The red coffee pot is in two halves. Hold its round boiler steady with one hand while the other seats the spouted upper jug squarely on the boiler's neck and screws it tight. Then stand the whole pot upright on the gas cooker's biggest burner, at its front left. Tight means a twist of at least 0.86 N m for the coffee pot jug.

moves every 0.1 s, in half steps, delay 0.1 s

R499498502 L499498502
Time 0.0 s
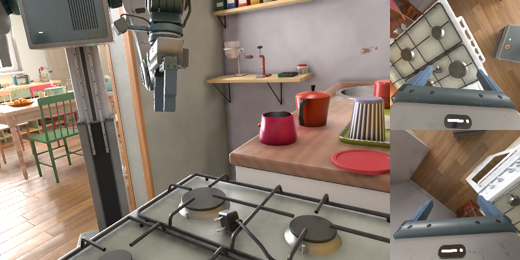C515 R363528366500600500598500521110e345507449 L481529393488597479471517594110e468515484

R510502504503504495500 L508498510498504499500
R526508507507510488500 L520500520498512496500
R555520514515520476500 L542506538494526491500
R587532520524532466500 L565510558489540488500
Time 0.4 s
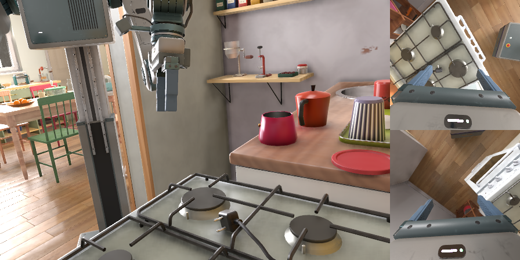C515 R365529367503600502598496518110e345507449 L483529394488597479474518595110e469516485

R614540525532544457500 L586516578486552484500
R636546529539552449500 L604518594484562480500
R643546532541558446500 L612520604484570476500
R645544533545560443500 L617520607484574473500
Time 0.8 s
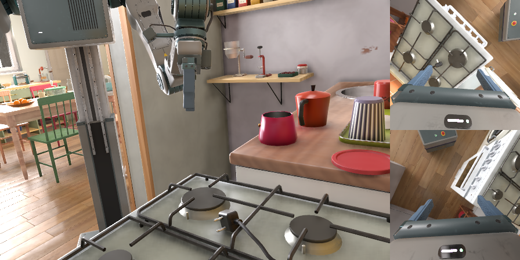C515 R380535369524596514597476498110e347505448 L493531404490596475498525597110e480521495

R642540533547562445500 L617520610486576470500
R641538532549562446500 L617520610487574468500
R639534531550562447500 L615518610488574466500
R636530529550562447500 L614516612490574468500
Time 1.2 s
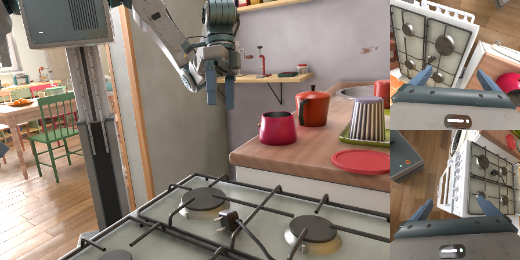C515 R405543375560577523577454455110e349507450 L514535423494595470545529584110e498523516

R631528529550562447500 L615514613491574466500
R628526529552562448500 L615512613494574465500
R625524527552562448500 L615512613496574465500
R622522528554562449500 L613514614498574466500
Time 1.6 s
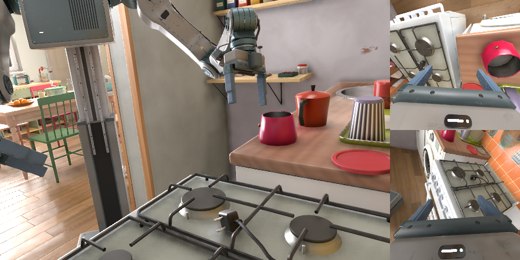C515 R426548379584551517543455422110e353513456 L533538440499594466579521558110e517515541

R613520527552560452500 L604518609499572468500
R604518526549556456500 L595522600499566471500
R586514521542548463500 L575520583501554477500
R565510517533538471500 L555518563502540482500
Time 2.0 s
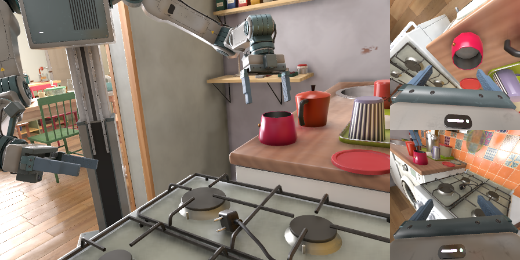C515 R445551383597525499506474404110e359519466 L549542457502594465597507524110e532496563

R540506511522526481500 L533512542502524489500
L514506523502512494500
hold
L500498504
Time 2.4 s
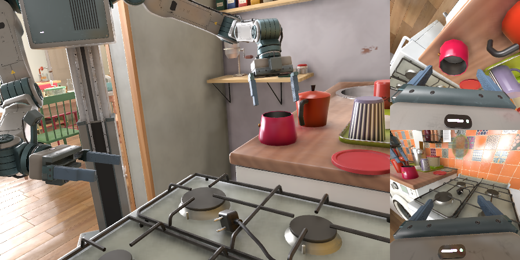C515 R452553385598516488490486401110e364522473 L555545463503594466600500510110e537485571

R498498503500500500500
hold
hold
hold
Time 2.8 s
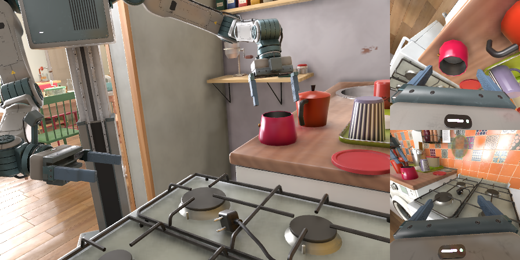C515 R452553385598516487489487401110e364523474 L555545463503594466600500510110e537484571

R497496501
hold
R494494501 L496494502
R494492501 L495494504
L495492504
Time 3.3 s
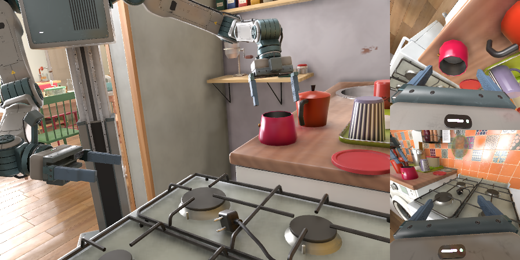C515 R452553385598516487490487401110e364523474 L555545463503594466600500510110e537485571

R496494502 L495494504
hold
hold
L494510491
L493526481
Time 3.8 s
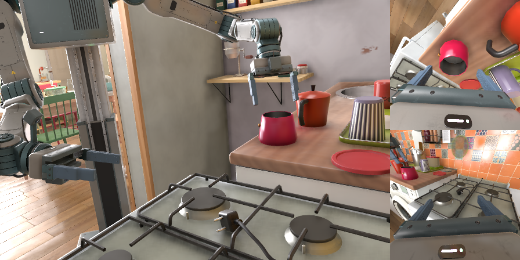C515 R451552385598516487490486401110e364523474 L555544464503594466600500510110e537484571

L491542473500498500500
L494548472
L494548475
L497542482
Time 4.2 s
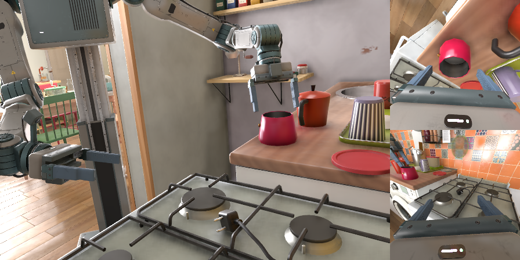C515 R451552385598516487490486401110e364523474 L554549461503594466600500510110e532494567

L498528489
L498514496
hold
hold
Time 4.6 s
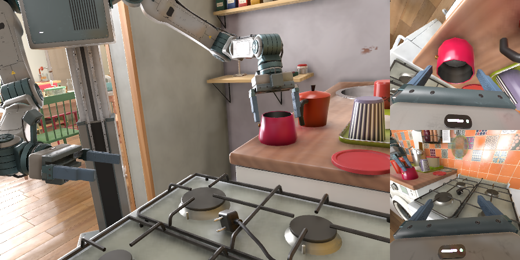C515 R451552385598516487490487401110e364523474 L554556457503594466599500510110e528502564

hold
L499496502498500499460
L499496502498500499460
L498496503500500500460
L498496503500500500460
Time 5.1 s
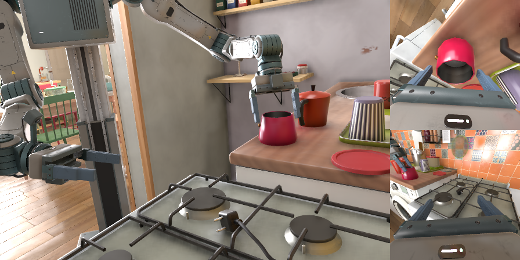C515 R451552385598516487490487401110e364523474 L554556457504594466599500510100e528502564

L496496502500500500490
L496496502500500500490
L496494502500500500490
L496478502
L494460498
L472444480497504501500
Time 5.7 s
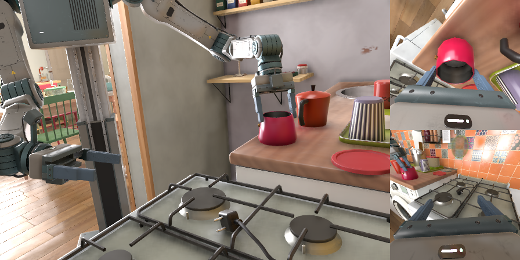C515 R452552385598516487490487401110e364523474 L554556458504594466599500511086e528501564

L446440459495506504500
L416452435494510506500
L395468419493512507500
L382482409493512507500
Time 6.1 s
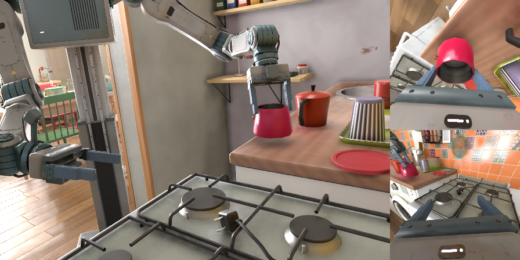C515 R452552385598516487490486401110e364523474 L550549454502594465600501509086e528502561

L378488404490512508500
L377490406490510508500
L379490407492510509500
L378490409493510507500
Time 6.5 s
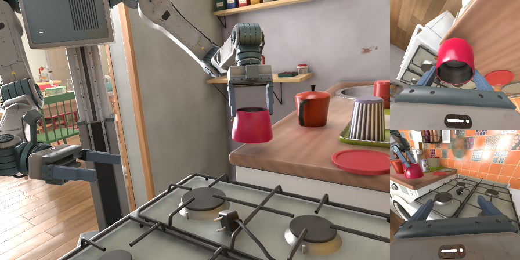C515 R452552385598516487490487401110e364523474 L531546438495592461600506501086e516516546

L377490406493510507500
L377492406494510506500
L377492406496510507500
L379490407496508507500
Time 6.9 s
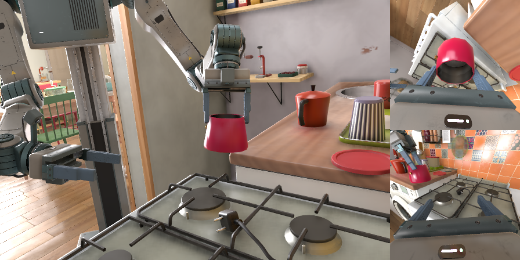C515 R452552385598516487490487401110e364523474 L512546423489590458599510496086e500526530

L379490407496508507500
L378492409494506506500
L378494409495506504500
L378498409497506505500
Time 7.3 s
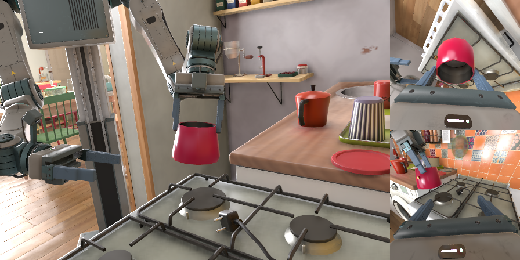C515 R451552385598516487490487401110e364523474 L494545407484589457599513491086e483530513

L380500410
L384506415498504503500
L391510422
L409510438496502502500
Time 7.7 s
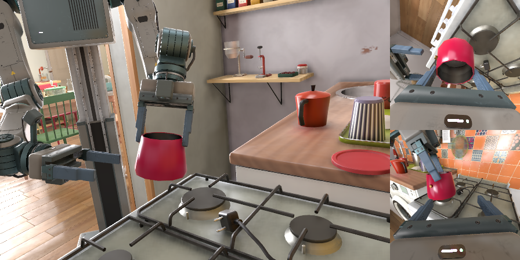C515 R451552385598516487490487401110e364523474 L475546393481588456598515489086e466528500

L432506454
L458504476
hold
hold
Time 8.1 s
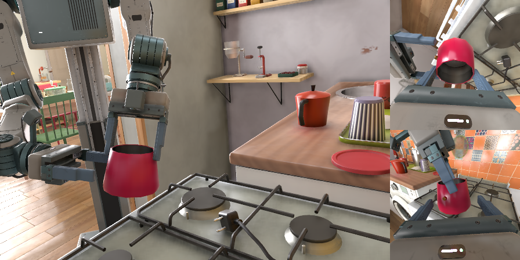C515 R451552385598516487490487401110e364523474 L463548383480587455598516487086e456526494

hold
hold
hold
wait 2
R498496503
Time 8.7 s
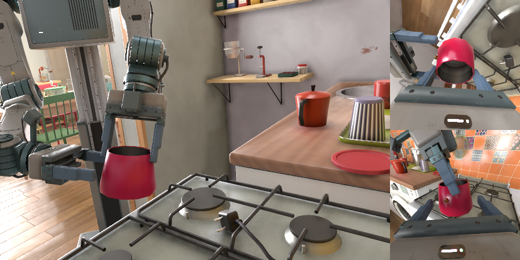C515 R451552385598516487490487401110e364523474 L462549383480587455598516487086e455526493

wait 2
R513498501 L501496503501500498500
R526498500 L502496501
R542500498
R545500496 L500496500
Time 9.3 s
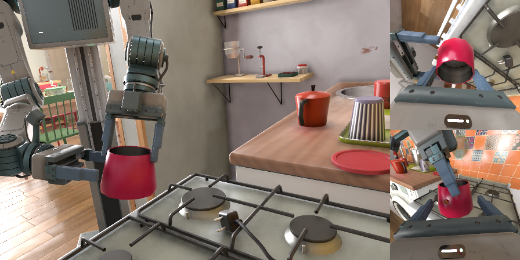C515 R454552385598516488490487401110e365522473 L463549383481588456598515488086e455526493

R547500497
R544500497
R539500499
R532498499
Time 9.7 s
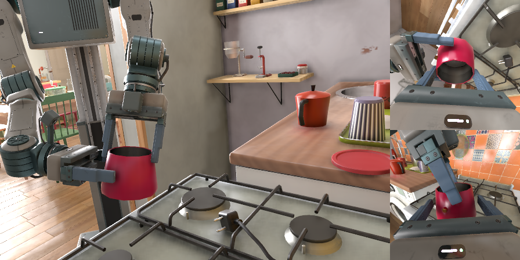C515 R461553384598516488490487401110e369517469 L463549383481588456598515488086e455525493

R521498501
R511496502
hold
R501494503500500500460
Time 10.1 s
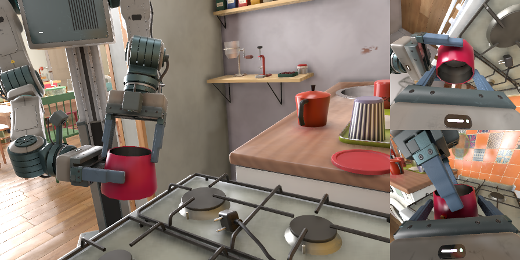C515 R465554383598516487490487401110e371513466 L463549383481588456598515488086e455525493

R498494503500500500460
R498496503500500500460
hold
R497496505500500500460
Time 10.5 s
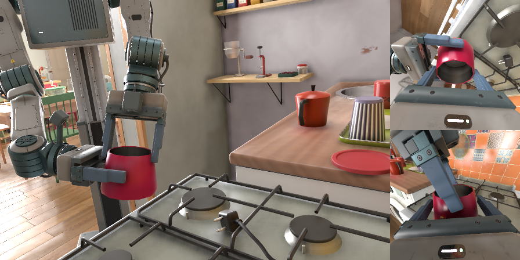C515 R465554383598516488490487401098e371513466 L463549383481588456598515488086e455525493

R496496502500500500460
R496494502500500500490
R498494503500500500490
R498494503500500500490
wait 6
R496494507
hold
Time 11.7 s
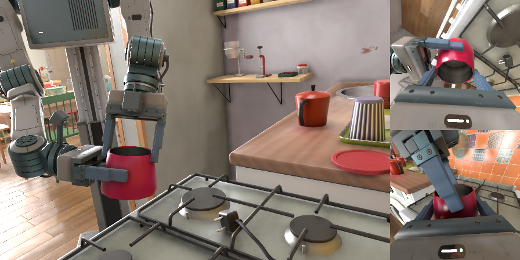C515 R465554383598516488490487401093e371513466 L463549383481588456598515488086e455525493

hold
R498494506
hold
hold
L497498501501498498516
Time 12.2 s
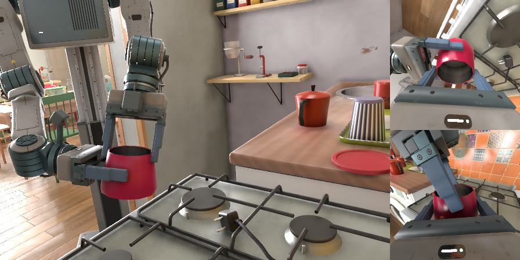C515 R465554384598516487490487401093e371513466 L463549383480588456598516487086e455525493

hold
hold
hold
hold
hold
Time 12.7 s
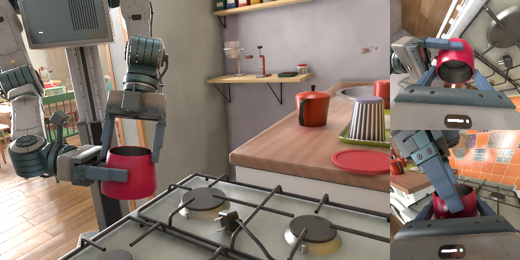C515 R465554384598516488490487401093e371513466 L463549383481588456598515488100e455525493

L501486503
L504470505
L519450515500494500500
L540434530502482504500
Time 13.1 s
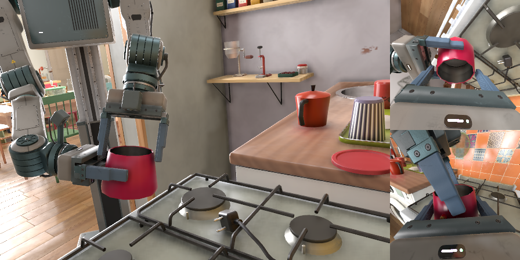C515 R465554384598516488490487401093e371514466 L463548383481588456598515488102e455525492

L571438549507466507508
L596454568511448509500
L614476582514436511500
L621492589517428511500
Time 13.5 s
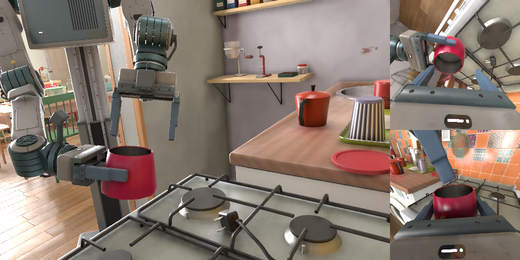C515 R465554384598516488490487401093e371513466 L472539389485589456598518503102e462526494

L624498593517426511500
L623502594517426511500
L623504594516426508500
L622506596516424508500
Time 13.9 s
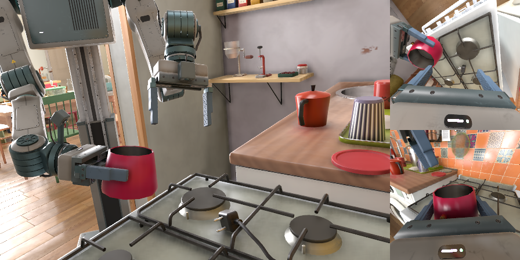C515 R465554384598516488490487401093e371513466 L491539403496592461588522542110e475528504

L622506596516424508500
L620506598515424507500
L620504598515424507500
L619504599515424507500
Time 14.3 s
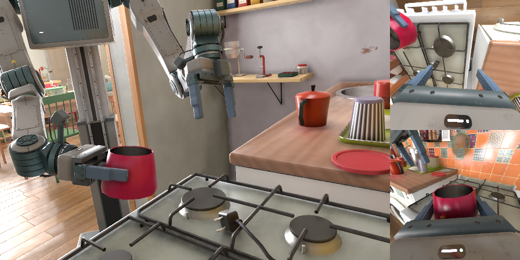C515 R465554384598516488490487401093e371513466 L511540417506595469563520575110e490527515

L619504599515422507500
L619504599514422504500
L617504600514422504500
L617502600513420506500
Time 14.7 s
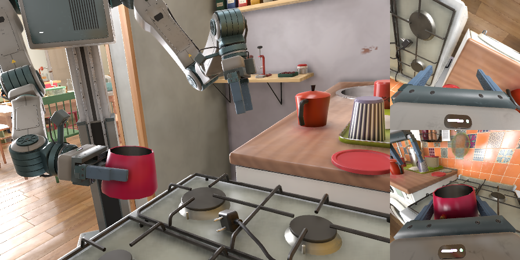C515 R465554384598516488490487401093e371513466 L530541433513597481525515595110e504522526

L616502602513420506500
L614500601511420505500
L612500604511420505500
L608498602510420504500
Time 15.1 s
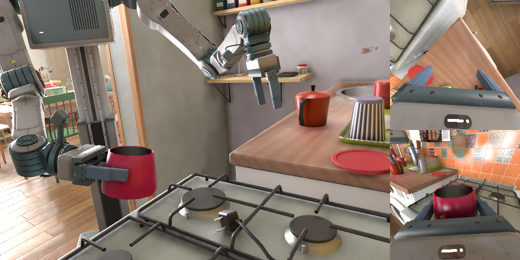C515 R465554384598516488490487401093e371513466 L548542448515599494483509598110e517514536

L604498601510422504500
L597498597508424503500
L583496586508434503500
L566496568505448503500
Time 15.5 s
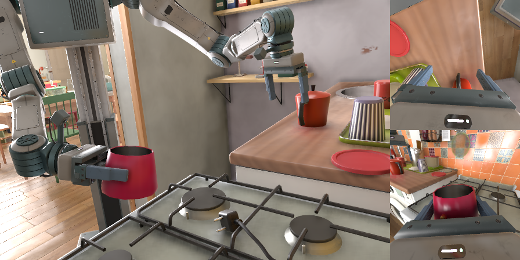C515 R465554384598516488490487401093e371513466 L565543464513599506443503582110e527504545

L542496546503464502500
L522496526
hold
hold
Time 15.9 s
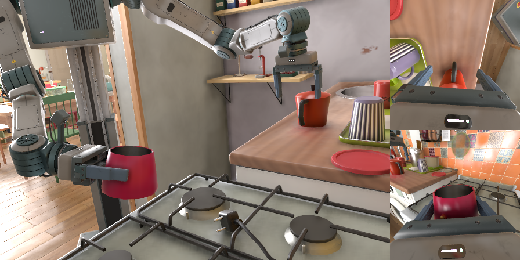C515 R465554384598516488490487401093e371513466 L574543473509599511425500566110e531498549

hold
hold
L498496503
L500504507500500500460
L506518513498502499460
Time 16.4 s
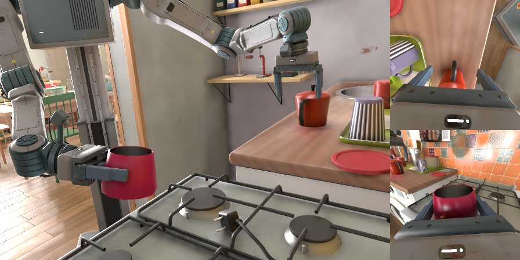C515 R465554384598516488490487401093e371513466 L574543473509599511424500565110e531498549

L511542516498502499460
L515566521
L514578519500502500460
L511576516500502500475
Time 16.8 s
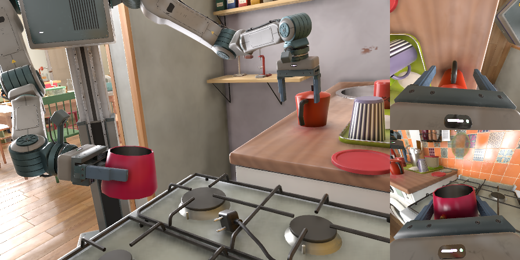C515 R465554384598516488490487401093e371513466 L576549475509599510425500566082e531499551

L507566511
L504554509
L500540507
hold
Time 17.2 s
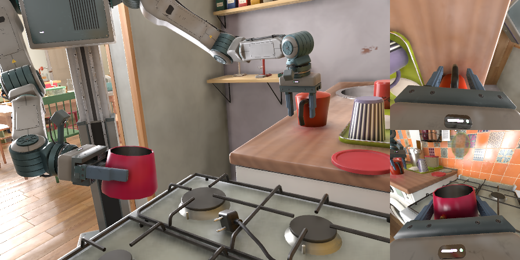C515 R465554384598516488490487401093e371513466 L578560476509599510425500567057e528503550

L498508503
hold
hold
hold
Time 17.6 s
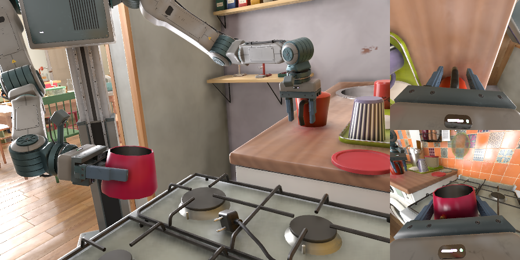C515 R465554384598516488490487401093e371513466 L578564477509599510425500567057e527504550

L496496502500500500460
L496496502500500500460
L496496502500500500460
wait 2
L498496503500500500460
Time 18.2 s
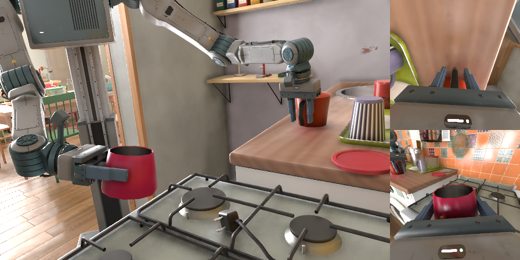C515 R465554384598516488490487401093e371513466 L578564477509599511425500567032e527505550

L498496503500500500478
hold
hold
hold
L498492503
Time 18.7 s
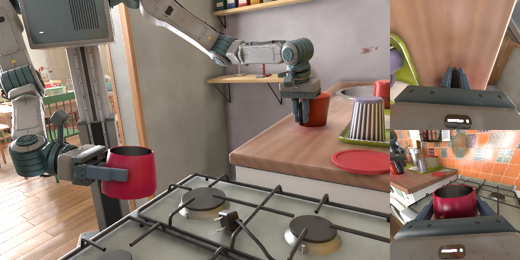C515 R465554384598516488490487401093e371513466 L578564477509599511425500567016e527505550

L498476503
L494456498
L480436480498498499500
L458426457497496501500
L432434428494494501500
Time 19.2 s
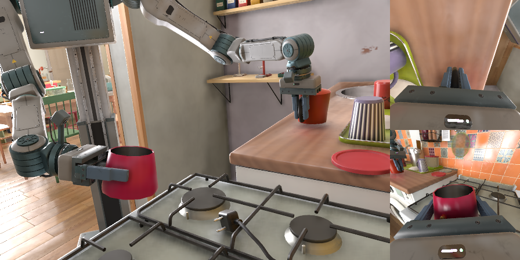C515 R466554384598516488490487401093e371513466 L578560476509599510425500567016e528503550

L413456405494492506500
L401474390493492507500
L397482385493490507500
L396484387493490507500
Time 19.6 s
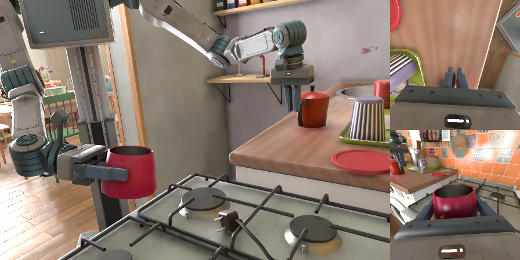C515 R465553384598516488490487401093e371513466 L566552463506600508423500564000e524507541

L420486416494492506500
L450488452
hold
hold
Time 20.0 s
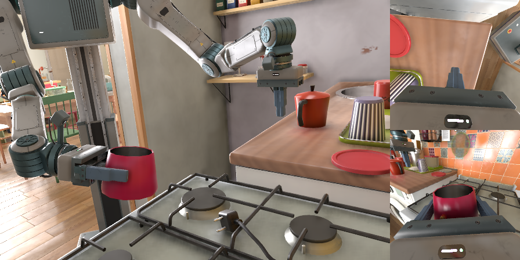C515 R465554383598516488490487401093e371513466 L554550449503600505420499560000e516512528

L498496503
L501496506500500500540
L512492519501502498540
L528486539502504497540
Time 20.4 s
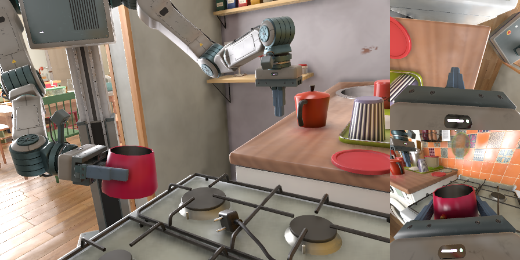C515 R466554384598516488490487401093e371514466 L553550448502600504420499560000e516512527

L550478567505506496540
R497494505 L571472590506508494540
L585470606507510493540
L586470607507510493540
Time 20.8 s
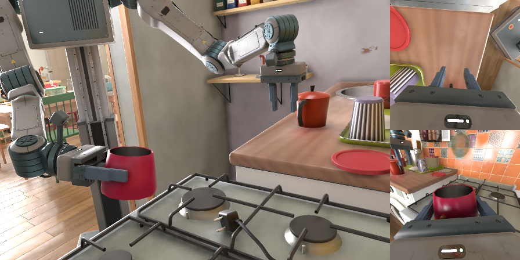C515 R465554384598516488490487401093e371513466 L559548455504600506422499562052e521509534

L571474590507510493537
L552478568
L529484540
L513490520
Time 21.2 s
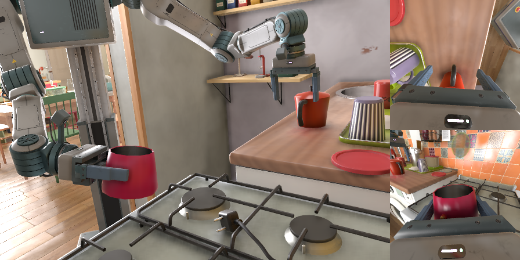C515 R465554384598516488490487401093e371513466 L572544470509599510425500566110e530500547

hold
hold
hold
L502512508501502498460
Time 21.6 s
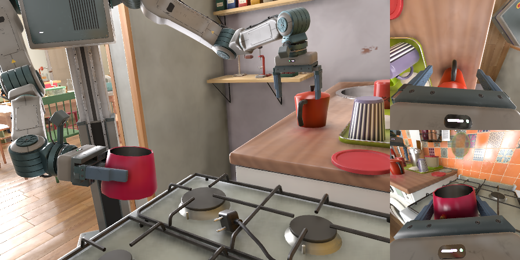C515 R465554384598516488490487401093e371513466 L574544472509599510425500566110e531499549

L507528511501502498460
L511556516501502498460
L512572515
L509578515500500500469
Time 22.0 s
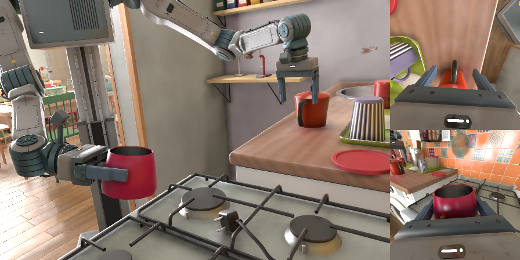C515 R465554384598516488490487401093e371513466 L575549474510599511426500567078e530500550

L507570511
L504558509
L502546508
L501528506
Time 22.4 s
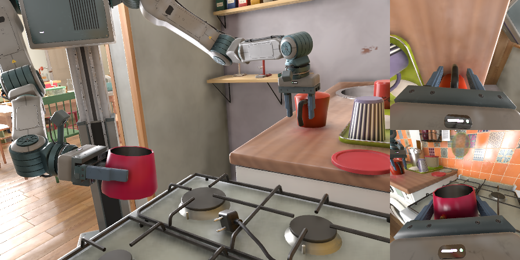C515 R465554384598516488490487401093e371513466 L577561475509599511426500567058e527504549

L500514504
hold
hold
hold
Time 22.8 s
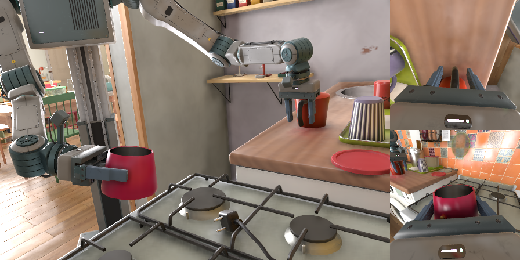C515 R465554384598516488490487401093e371513466 L577564476509599511426500567058e526505549

L498496503500500500460
L496496502500500500460
L496496502500500500460
hold
L498496503498500499460
L498494503498500499467
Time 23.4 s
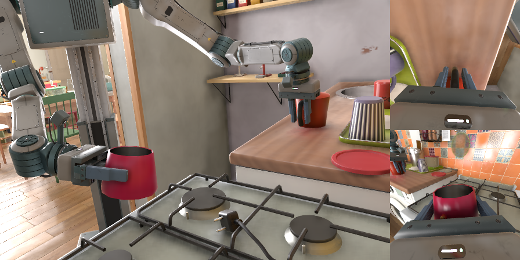C515 R465554384598516488490487401093e371513466 L577564476509599511426500567022e526505549

hold
hold
hold
hold
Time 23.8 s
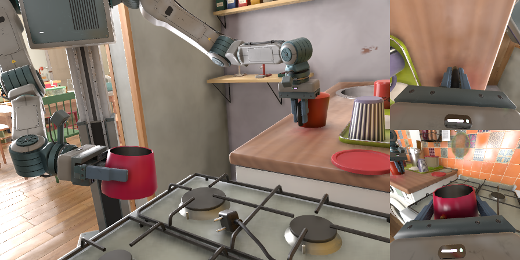C515 R465554384598516488490487401093e371513466 L577564476510599510426500567016e526505549

L497494501
L497478501
L494458498
L480436483500498500500
L459426460499498502500
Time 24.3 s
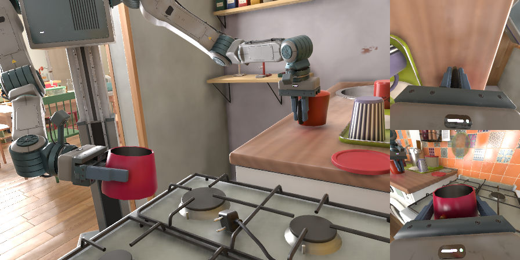C515 R466554384598516488490487401093e371513466 L577561475509599510426500567016e527504550

L433436429495494504500
L414454408494492506500
L401470395494492506500
L398478388494490506500
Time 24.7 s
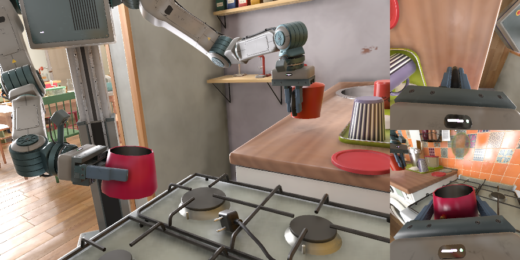C515 R465554384598516488490487401093e371513466 L567552465506599508424500564016e526505544

L396480387492490505500
L394480388493490507500
L394478390493490507500
L391476391496490507500
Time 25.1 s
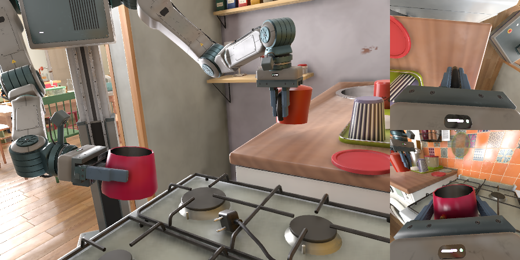C515 R465554384598516488490487401093e371513466 L552550446502600504420499560016e516512528

L391476391496490507500
L390474393497490505500
L392474394498490506500
L391470395498490506500
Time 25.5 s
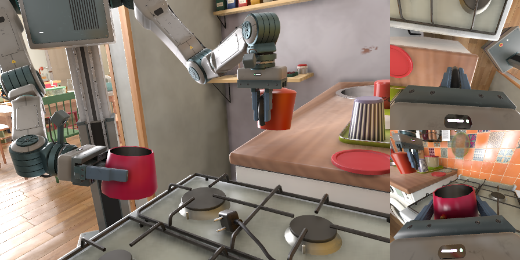C515 R465554384598516488490487401093e371514466 L536547429498600502417497556016e505515512

L390468397500490507500
L389466399500490507500
L388464401501492506500
L387462402501494506500
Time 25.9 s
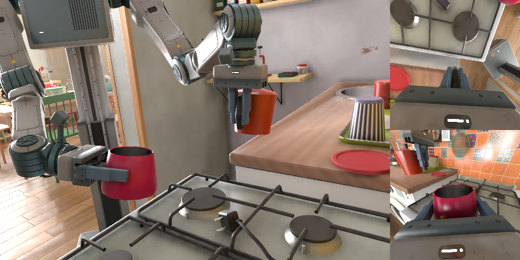C515 R465554384598516488490487401093e371514466 L519544412494600501414494551016e493513495

L385460406502494504500
L384458407502494504500
L384456410
L383454412501496503500
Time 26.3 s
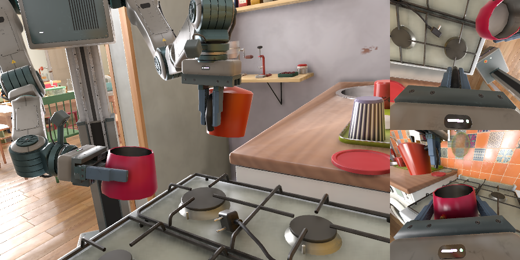C515 R465554384598516488490487401093e371514467 L502538396491600502413491548016e481507481

L381454415
L377456417502498501500
L374458423
L371462428
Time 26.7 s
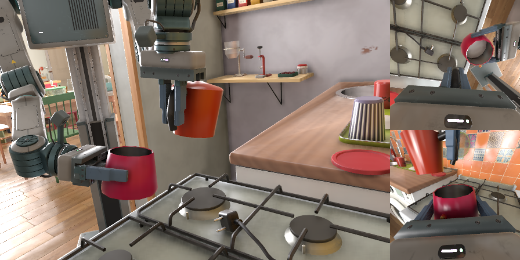C515 R465554384598516488490487401093e371514467 L484532382489599503412489547016e469498469

L372470433500498500500
L375476442
L397484456
L422488470
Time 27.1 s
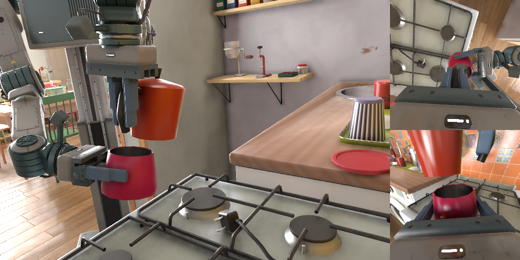C515 R465554384598516488490487401093e371514467 L464529371489599503412489546016e458486460

L453496484
L475500494
L490504501
L495504504
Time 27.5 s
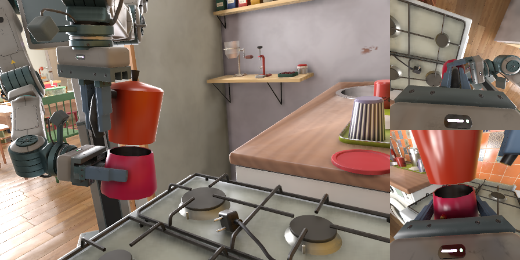C515 R465554384598516488490487401093e371514467 L456529367489599502412489546016e453480457

hold
hold
hold
hold
hold
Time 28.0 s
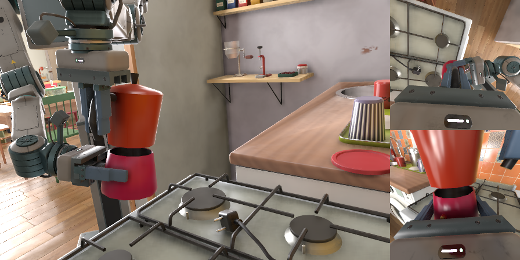C515 R465554384598516488490487401093e371514467 L456530367489599502412489546016e453480457

hold
L499494509
L498494511
hold
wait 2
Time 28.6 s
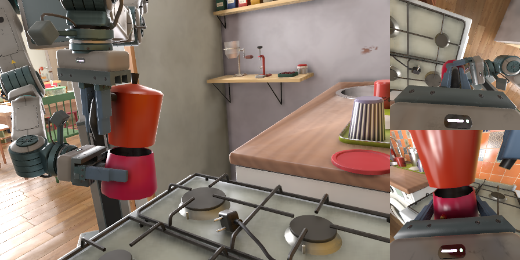C515 R465554384598516488490487401093e371514467 L456530368489599502412489546016e453481457

hold
L498500503
L498506503
L496510502500500500500
L496512502
L495510504
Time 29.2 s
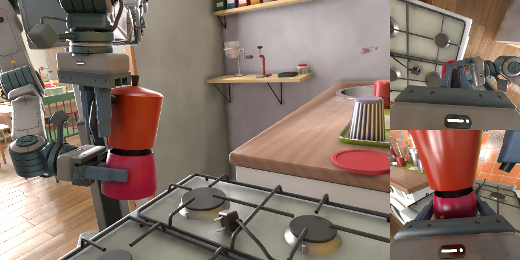C515 R465554384598516488490487401093e371514467 L456531367489599502412489546016e453481457

L495508504
L496506507
L496504507
hold
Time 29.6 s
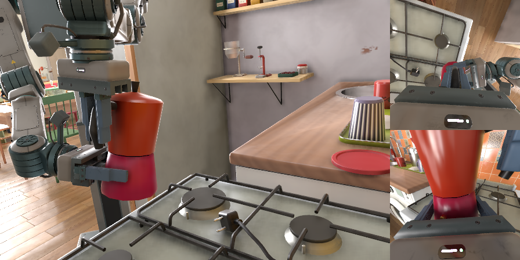C515 R465554384598516488490487401093e371514467 L456534367489599502412489546016e453480457

hold
hold
L492498509498508499500
L486498515497518498500
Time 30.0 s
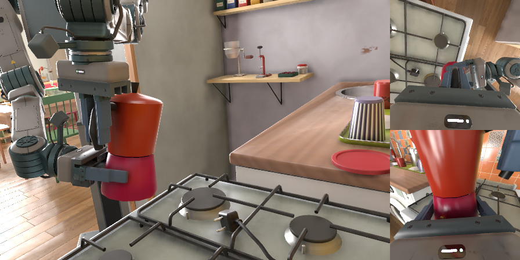C515 R465554384598516488490488401093e371514467 L456534367489599502412489546016e453480457

L474496522493536496500
L466496531490550494500
L459496543488568493500
L455498552486580491500
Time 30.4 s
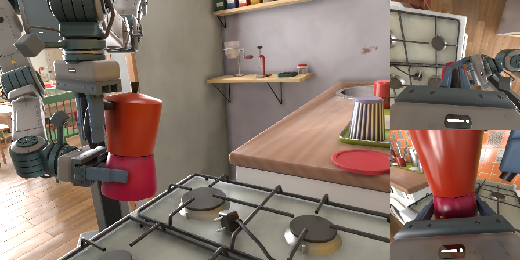C515 R465554384598516488490487401093e371514467 L452533369492600501422493562016e450485459

L457498560484588492500
L463500566484592492500
L471502572484592492500
L479504574485592490500
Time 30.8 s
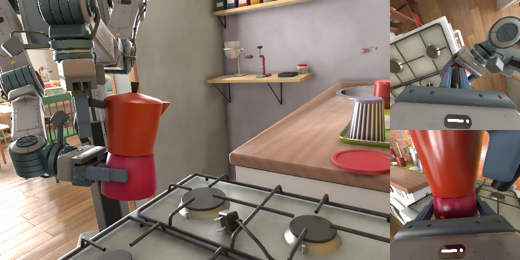C515 R465554384598516488490487401093e371514467 L446533377496600495458503591016e442500467

L488508575485592490500
L497508576485594490500
L505510574486594491500
L515512573486594489500
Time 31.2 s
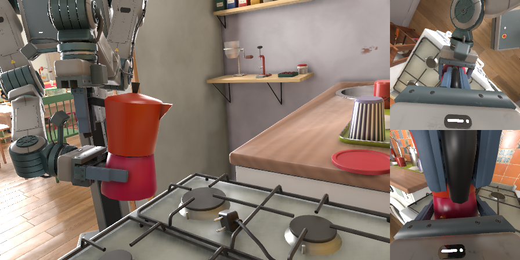C515 R465554384598516488490486401093e371514466 L444534388497599487507513599016e435512477

L523512572486594489500
L531514567486594489500
L539514562486594489500
L546516555486594489500
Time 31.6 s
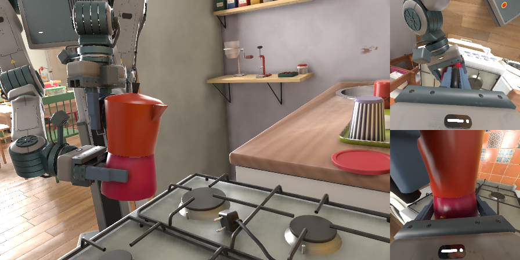C515 R465554384598516488490487401093e371513466 L448536398494598480555520581016e435522488

L553516548486594489500
L559516542486594489500
L562514532486594489500
L565514525484594488500
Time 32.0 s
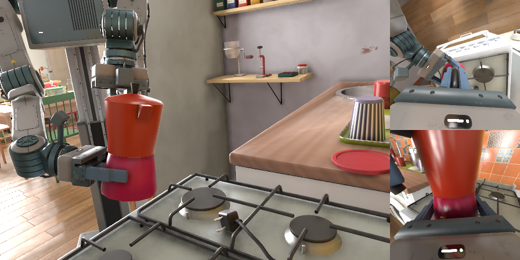C515 R465554384598516487489487401093e371513466 L454538404489597477585521548016e443528495

L569514515484594488500
L568512508482594487500
L569510496482592487500
L567508488482592487500
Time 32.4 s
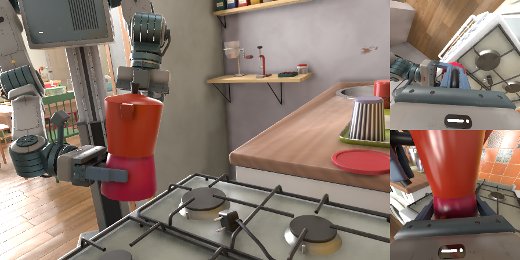C515 R465554383598516487489487401093e371513466 L465540407482595476598518499016e457529499

L564508477483592489500
L560506469483592489500
L555504462481592488500
L549502456481592488500
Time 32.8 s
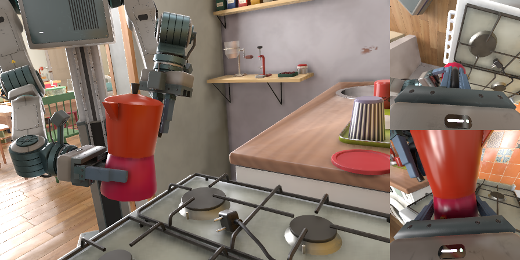C515 R465554383598517487489487401093e371513466 L477542404474594479583510445016e469526497

L542498449481592488500
L535496444481592488500
L525494442483588489500
L516494444483582489500
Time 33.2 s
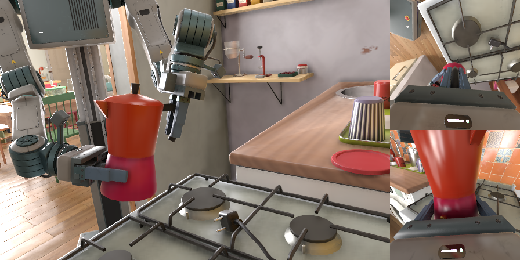C515 R465554383598516487489487401093e371514467 L484543396470594484546500411016e476518490

L509492449484574492500
L501492453485566493500
L498490458487558494500
L495490464490552494500
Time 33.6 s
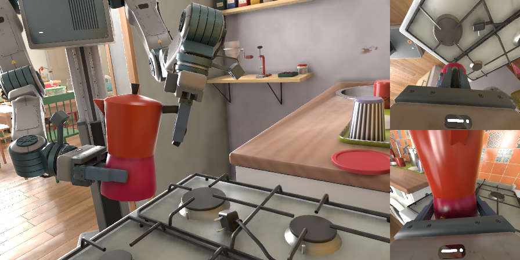C515 R465554383598516487489487401093e371514467 L487542387469595489507491401016e477508480

L491490469492546495500
L489492472493542496500
L489492476493538496500
L488492478492534497500
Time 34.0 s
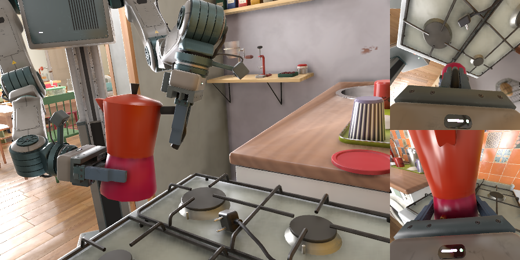C515 R465554383598516486488487402093e371514467 L486542382469595493483487402016e476500473

L487490483492530497500
L488490485494526498500
L489490488494520498500
L489492491494514498500
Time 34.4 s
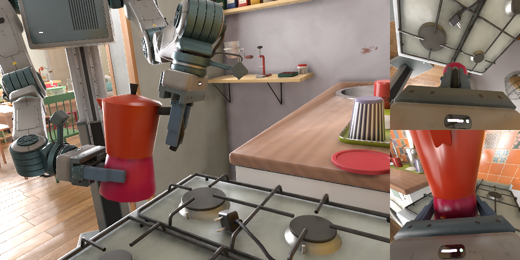C515 R465554383597516484486487402093e371515468 L486541379470595496468486406016e475495469

L490492494496510500500
L490492496496508500500
L490492496496508500500
hold
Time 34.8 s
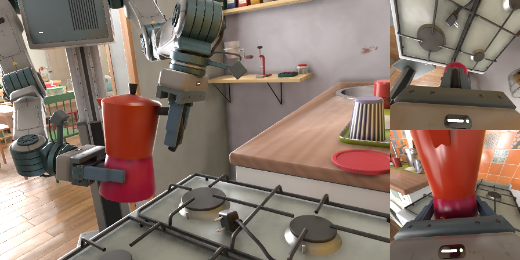C515 R465554382597516484486487402093e371515468 L485541378470595497464486408016e475492467

L490492496496506500500
hold
L492494497
hold
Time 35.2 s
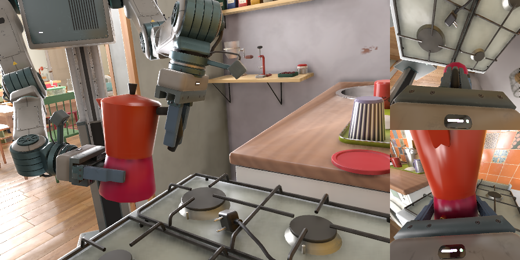C515 R465554382597516483486487402093e371515468 L485541378470595497462486409016e474491467

hold
hold
R495494504500500500500
hold
hold
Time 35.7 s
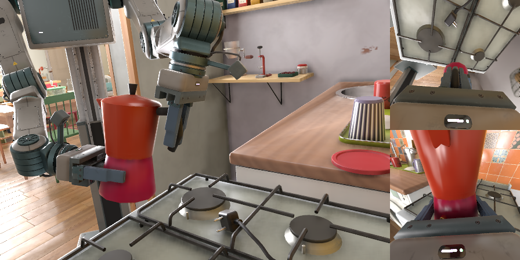C515 R465554382597516483485486402093e371515468 L485541377470595497462486409016e474491466

R497494505
L494494501496500500500
hold
R497494505500500500500
hold
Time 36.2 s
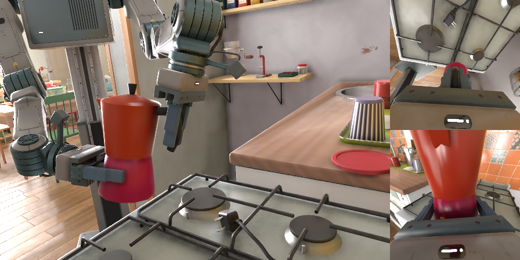C515 R465554382597516482484486402093e371515469 L485541377470595497461485409016e474491466

L493494503
hold
R497496508503498499517
R500496512503494499500
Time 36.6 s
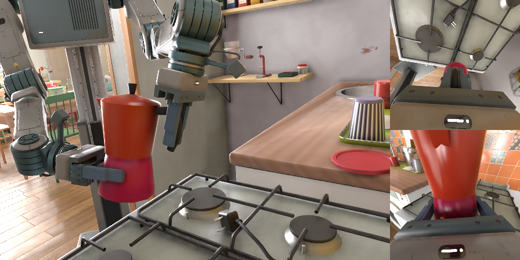C515 R465553382597516482484485402093e371516469 L485541377470595496461484409016e474492467

R500496514503492499500
hold
R489498510
R473494509
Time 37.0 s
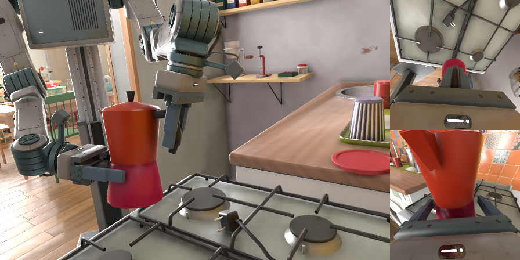C515 R465553383598516484487486402110e371515469 L484542377472596495461484409016e474493467

R452490512 L502490504
R428484513500498500500 L514488504
R412478513500492500500 L533484507502498501500
R404472510500482500500 L559480516506496499500
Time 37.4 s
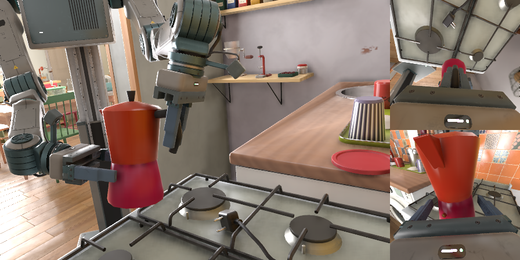C515 R460553384598516485487487402110e369519472 L485541377471596495461484409016e474492467

R406470507500474500500 L582480528510492495500
R420472504500472500500 L602484536513490491500
R438476504500476500500 L610492543512488489500
R462484504 L610502543510488485500
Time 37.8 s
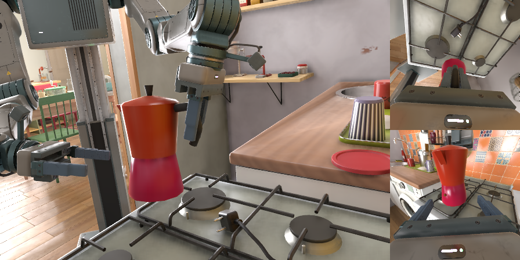C515 R446549385599516496498487401110e360523471 L496540379474597498463488408016e480488467

L596506542507490485500
R492492505 L576504534506492487500
L549502527505494492500
L525496516
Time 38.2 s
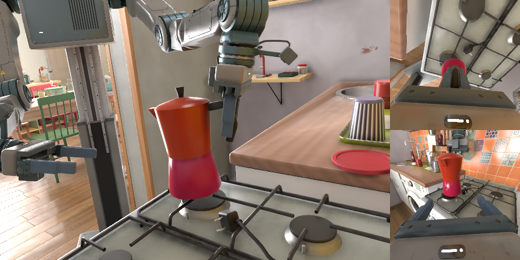C515 R441548385599516502504487401110e358522469 L511541385482598501468495405016e486487469

hold
hold
L497492505499500502500
hold
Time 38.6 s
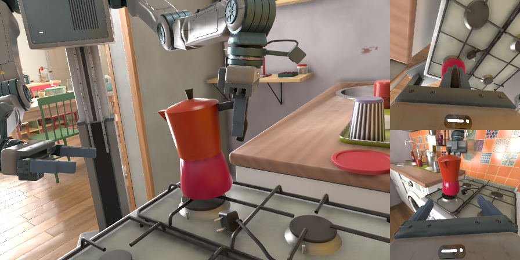C515 R441547385599516502505487401110e358522469 L517542387486599502470498405016e487486469

hold
L497492505501500503500
L495492504
hold
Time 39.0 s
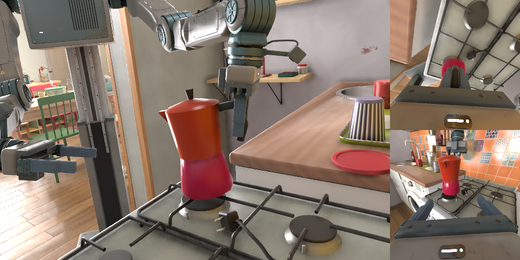C515 R441547385599516502505487401110e358522469 L517542387486599502470497405016e487487469

hold
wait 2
L494490506
L491490506
hold
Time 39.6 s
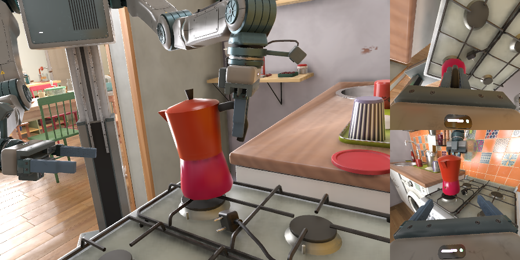C515 R441547385599516502504487401110e358522469 L517542387485599502470497405016e487486469

hold
hold
hold
L496494510501494506500
L499498516504488509500
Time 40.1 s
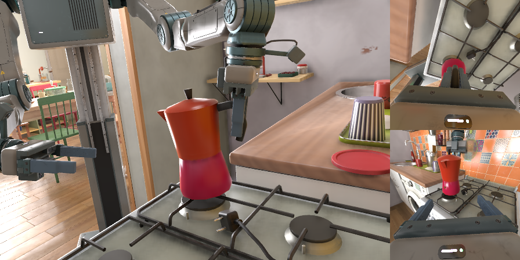C515 R441547385599516502504487401110e358522469 L516542387485599502470497405016e487487469

L501502522504482512500
L500504526506480513500
L502506527506480513500
L500508526507480511500
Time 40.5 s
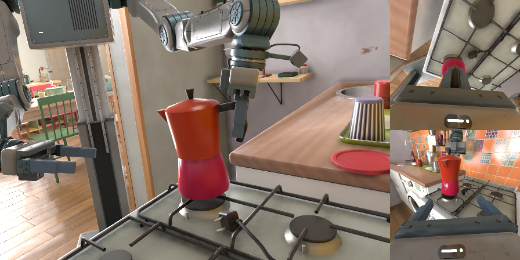C515 R441547385599516502504487401110e358522469 L517543389481598502477498403016e489487470

L499510521505486510500
L496510514
L496508510502496504500
L496506507501498503500
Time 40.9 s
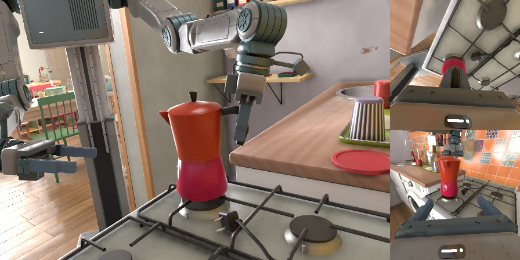C515 R441547385599516502504487401110e358522469 L517546391476597503486500401016e490488472

hold
hold
hold
hold
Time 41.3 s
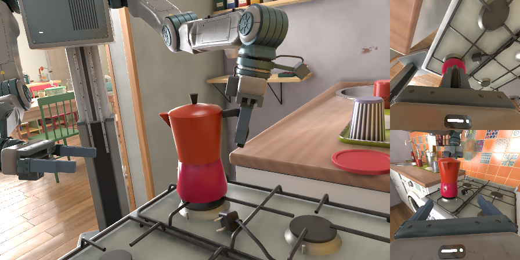C515 R441547385599516502504487401110e358522469 L517547392475597503487500401016e491487472

L498494503
hold
hold
hold
L497492505501500503500
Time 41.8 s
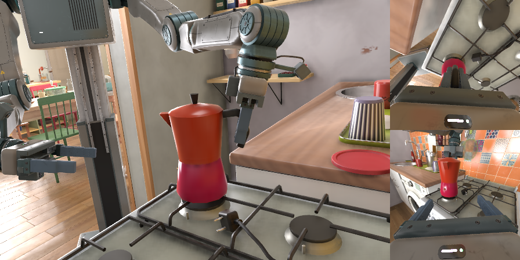C515 R441547385599516502504487401110e358522469 L517547391475597503487500401016e491487471

hold
hold
L495492504
L497492505
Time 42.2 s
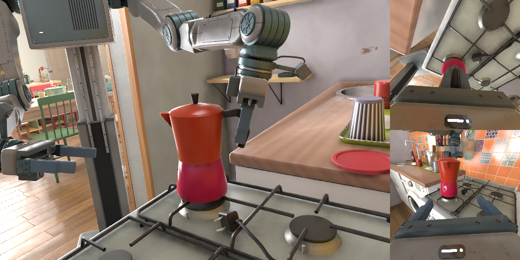C515 R441547385599516502504487401110e358522469 L518547391475597503486500401016e491487471

hold
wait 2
L495494504500500500524
hold
L494494506
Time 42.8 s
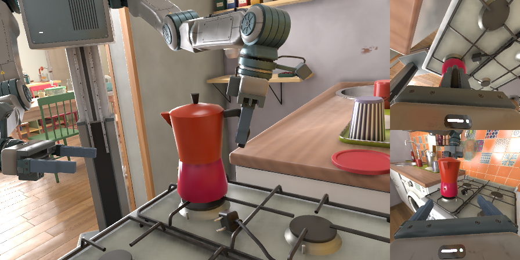C515 R441547385599516502504487401110e358522469 L518547391475597503486500401016e491486471

hold
hold
L497498505
L497496505500500500540
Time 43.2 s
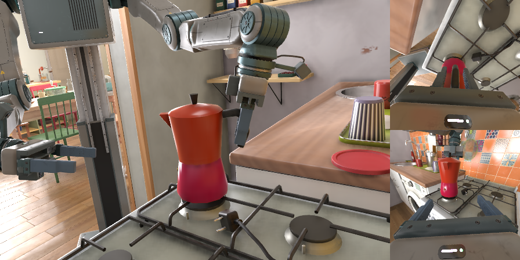C515 R441547385599516502504487401110e358522469 L517547392475597504486500401040e491486471

L498486503499500497540
L498474503498500496539
L502448501493500496500
L507424500487500494500
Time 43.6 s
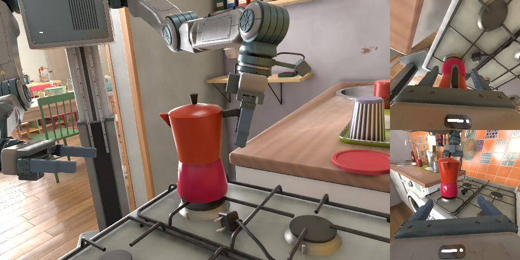C515 R441547385599516502504487401110e358522469 L518545391476597503486500401080e491487472

L514398497478500491500
L518384495467500484500
L516382494463500484500
L516388494461500483500
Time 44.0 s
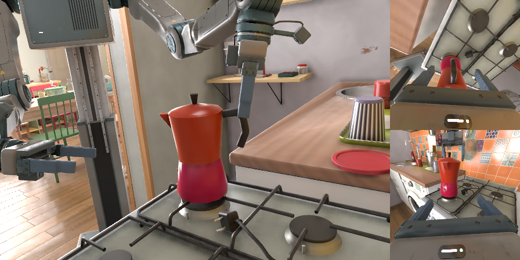C515 R441547385599516502505487401110e358522469 L520533391480598494486491401100e493492476

L513408494468500487500
L509430494476500489500
L505456496485500493500
hold
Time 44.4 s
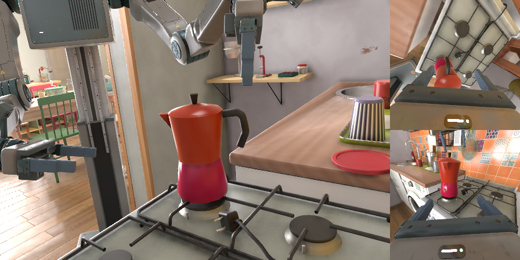C515 R441547385599516502505487401110e358522469 L523517389489596474485473405100e495497481

hold
hold
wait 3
L498498499
hold
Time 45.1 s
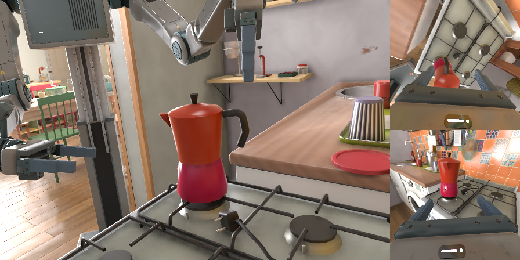C515 R441547385599516502504487401110e358522469 L523515389490596473484471405100e496497481

hold
hold
hold
hold
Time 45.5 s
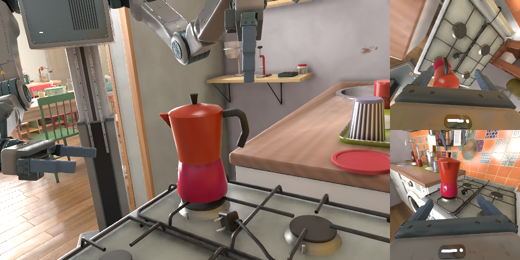C515 R441547385599516502504487401110e358522469 L523515388490596473484471405100e496497481

hold
hold
hold
hold
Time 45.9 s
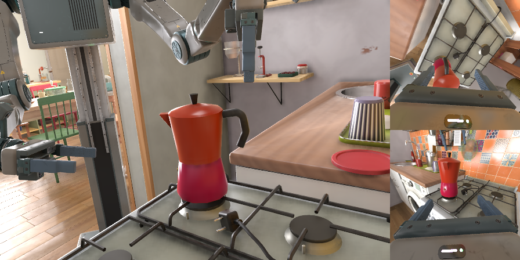C515 R441547385599516502504487401110e358522469 L523515388490596473484471405100e496497481

hold
hold
hold
hold
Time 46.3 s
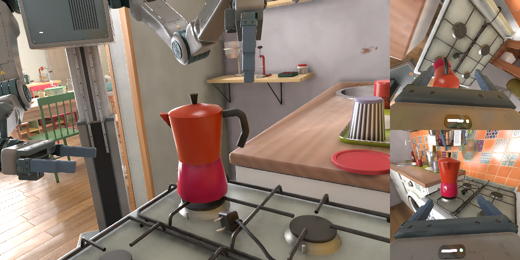C515 R441547385599516502504487401110e358522469 L523515388490596473484471405100e496497481

done
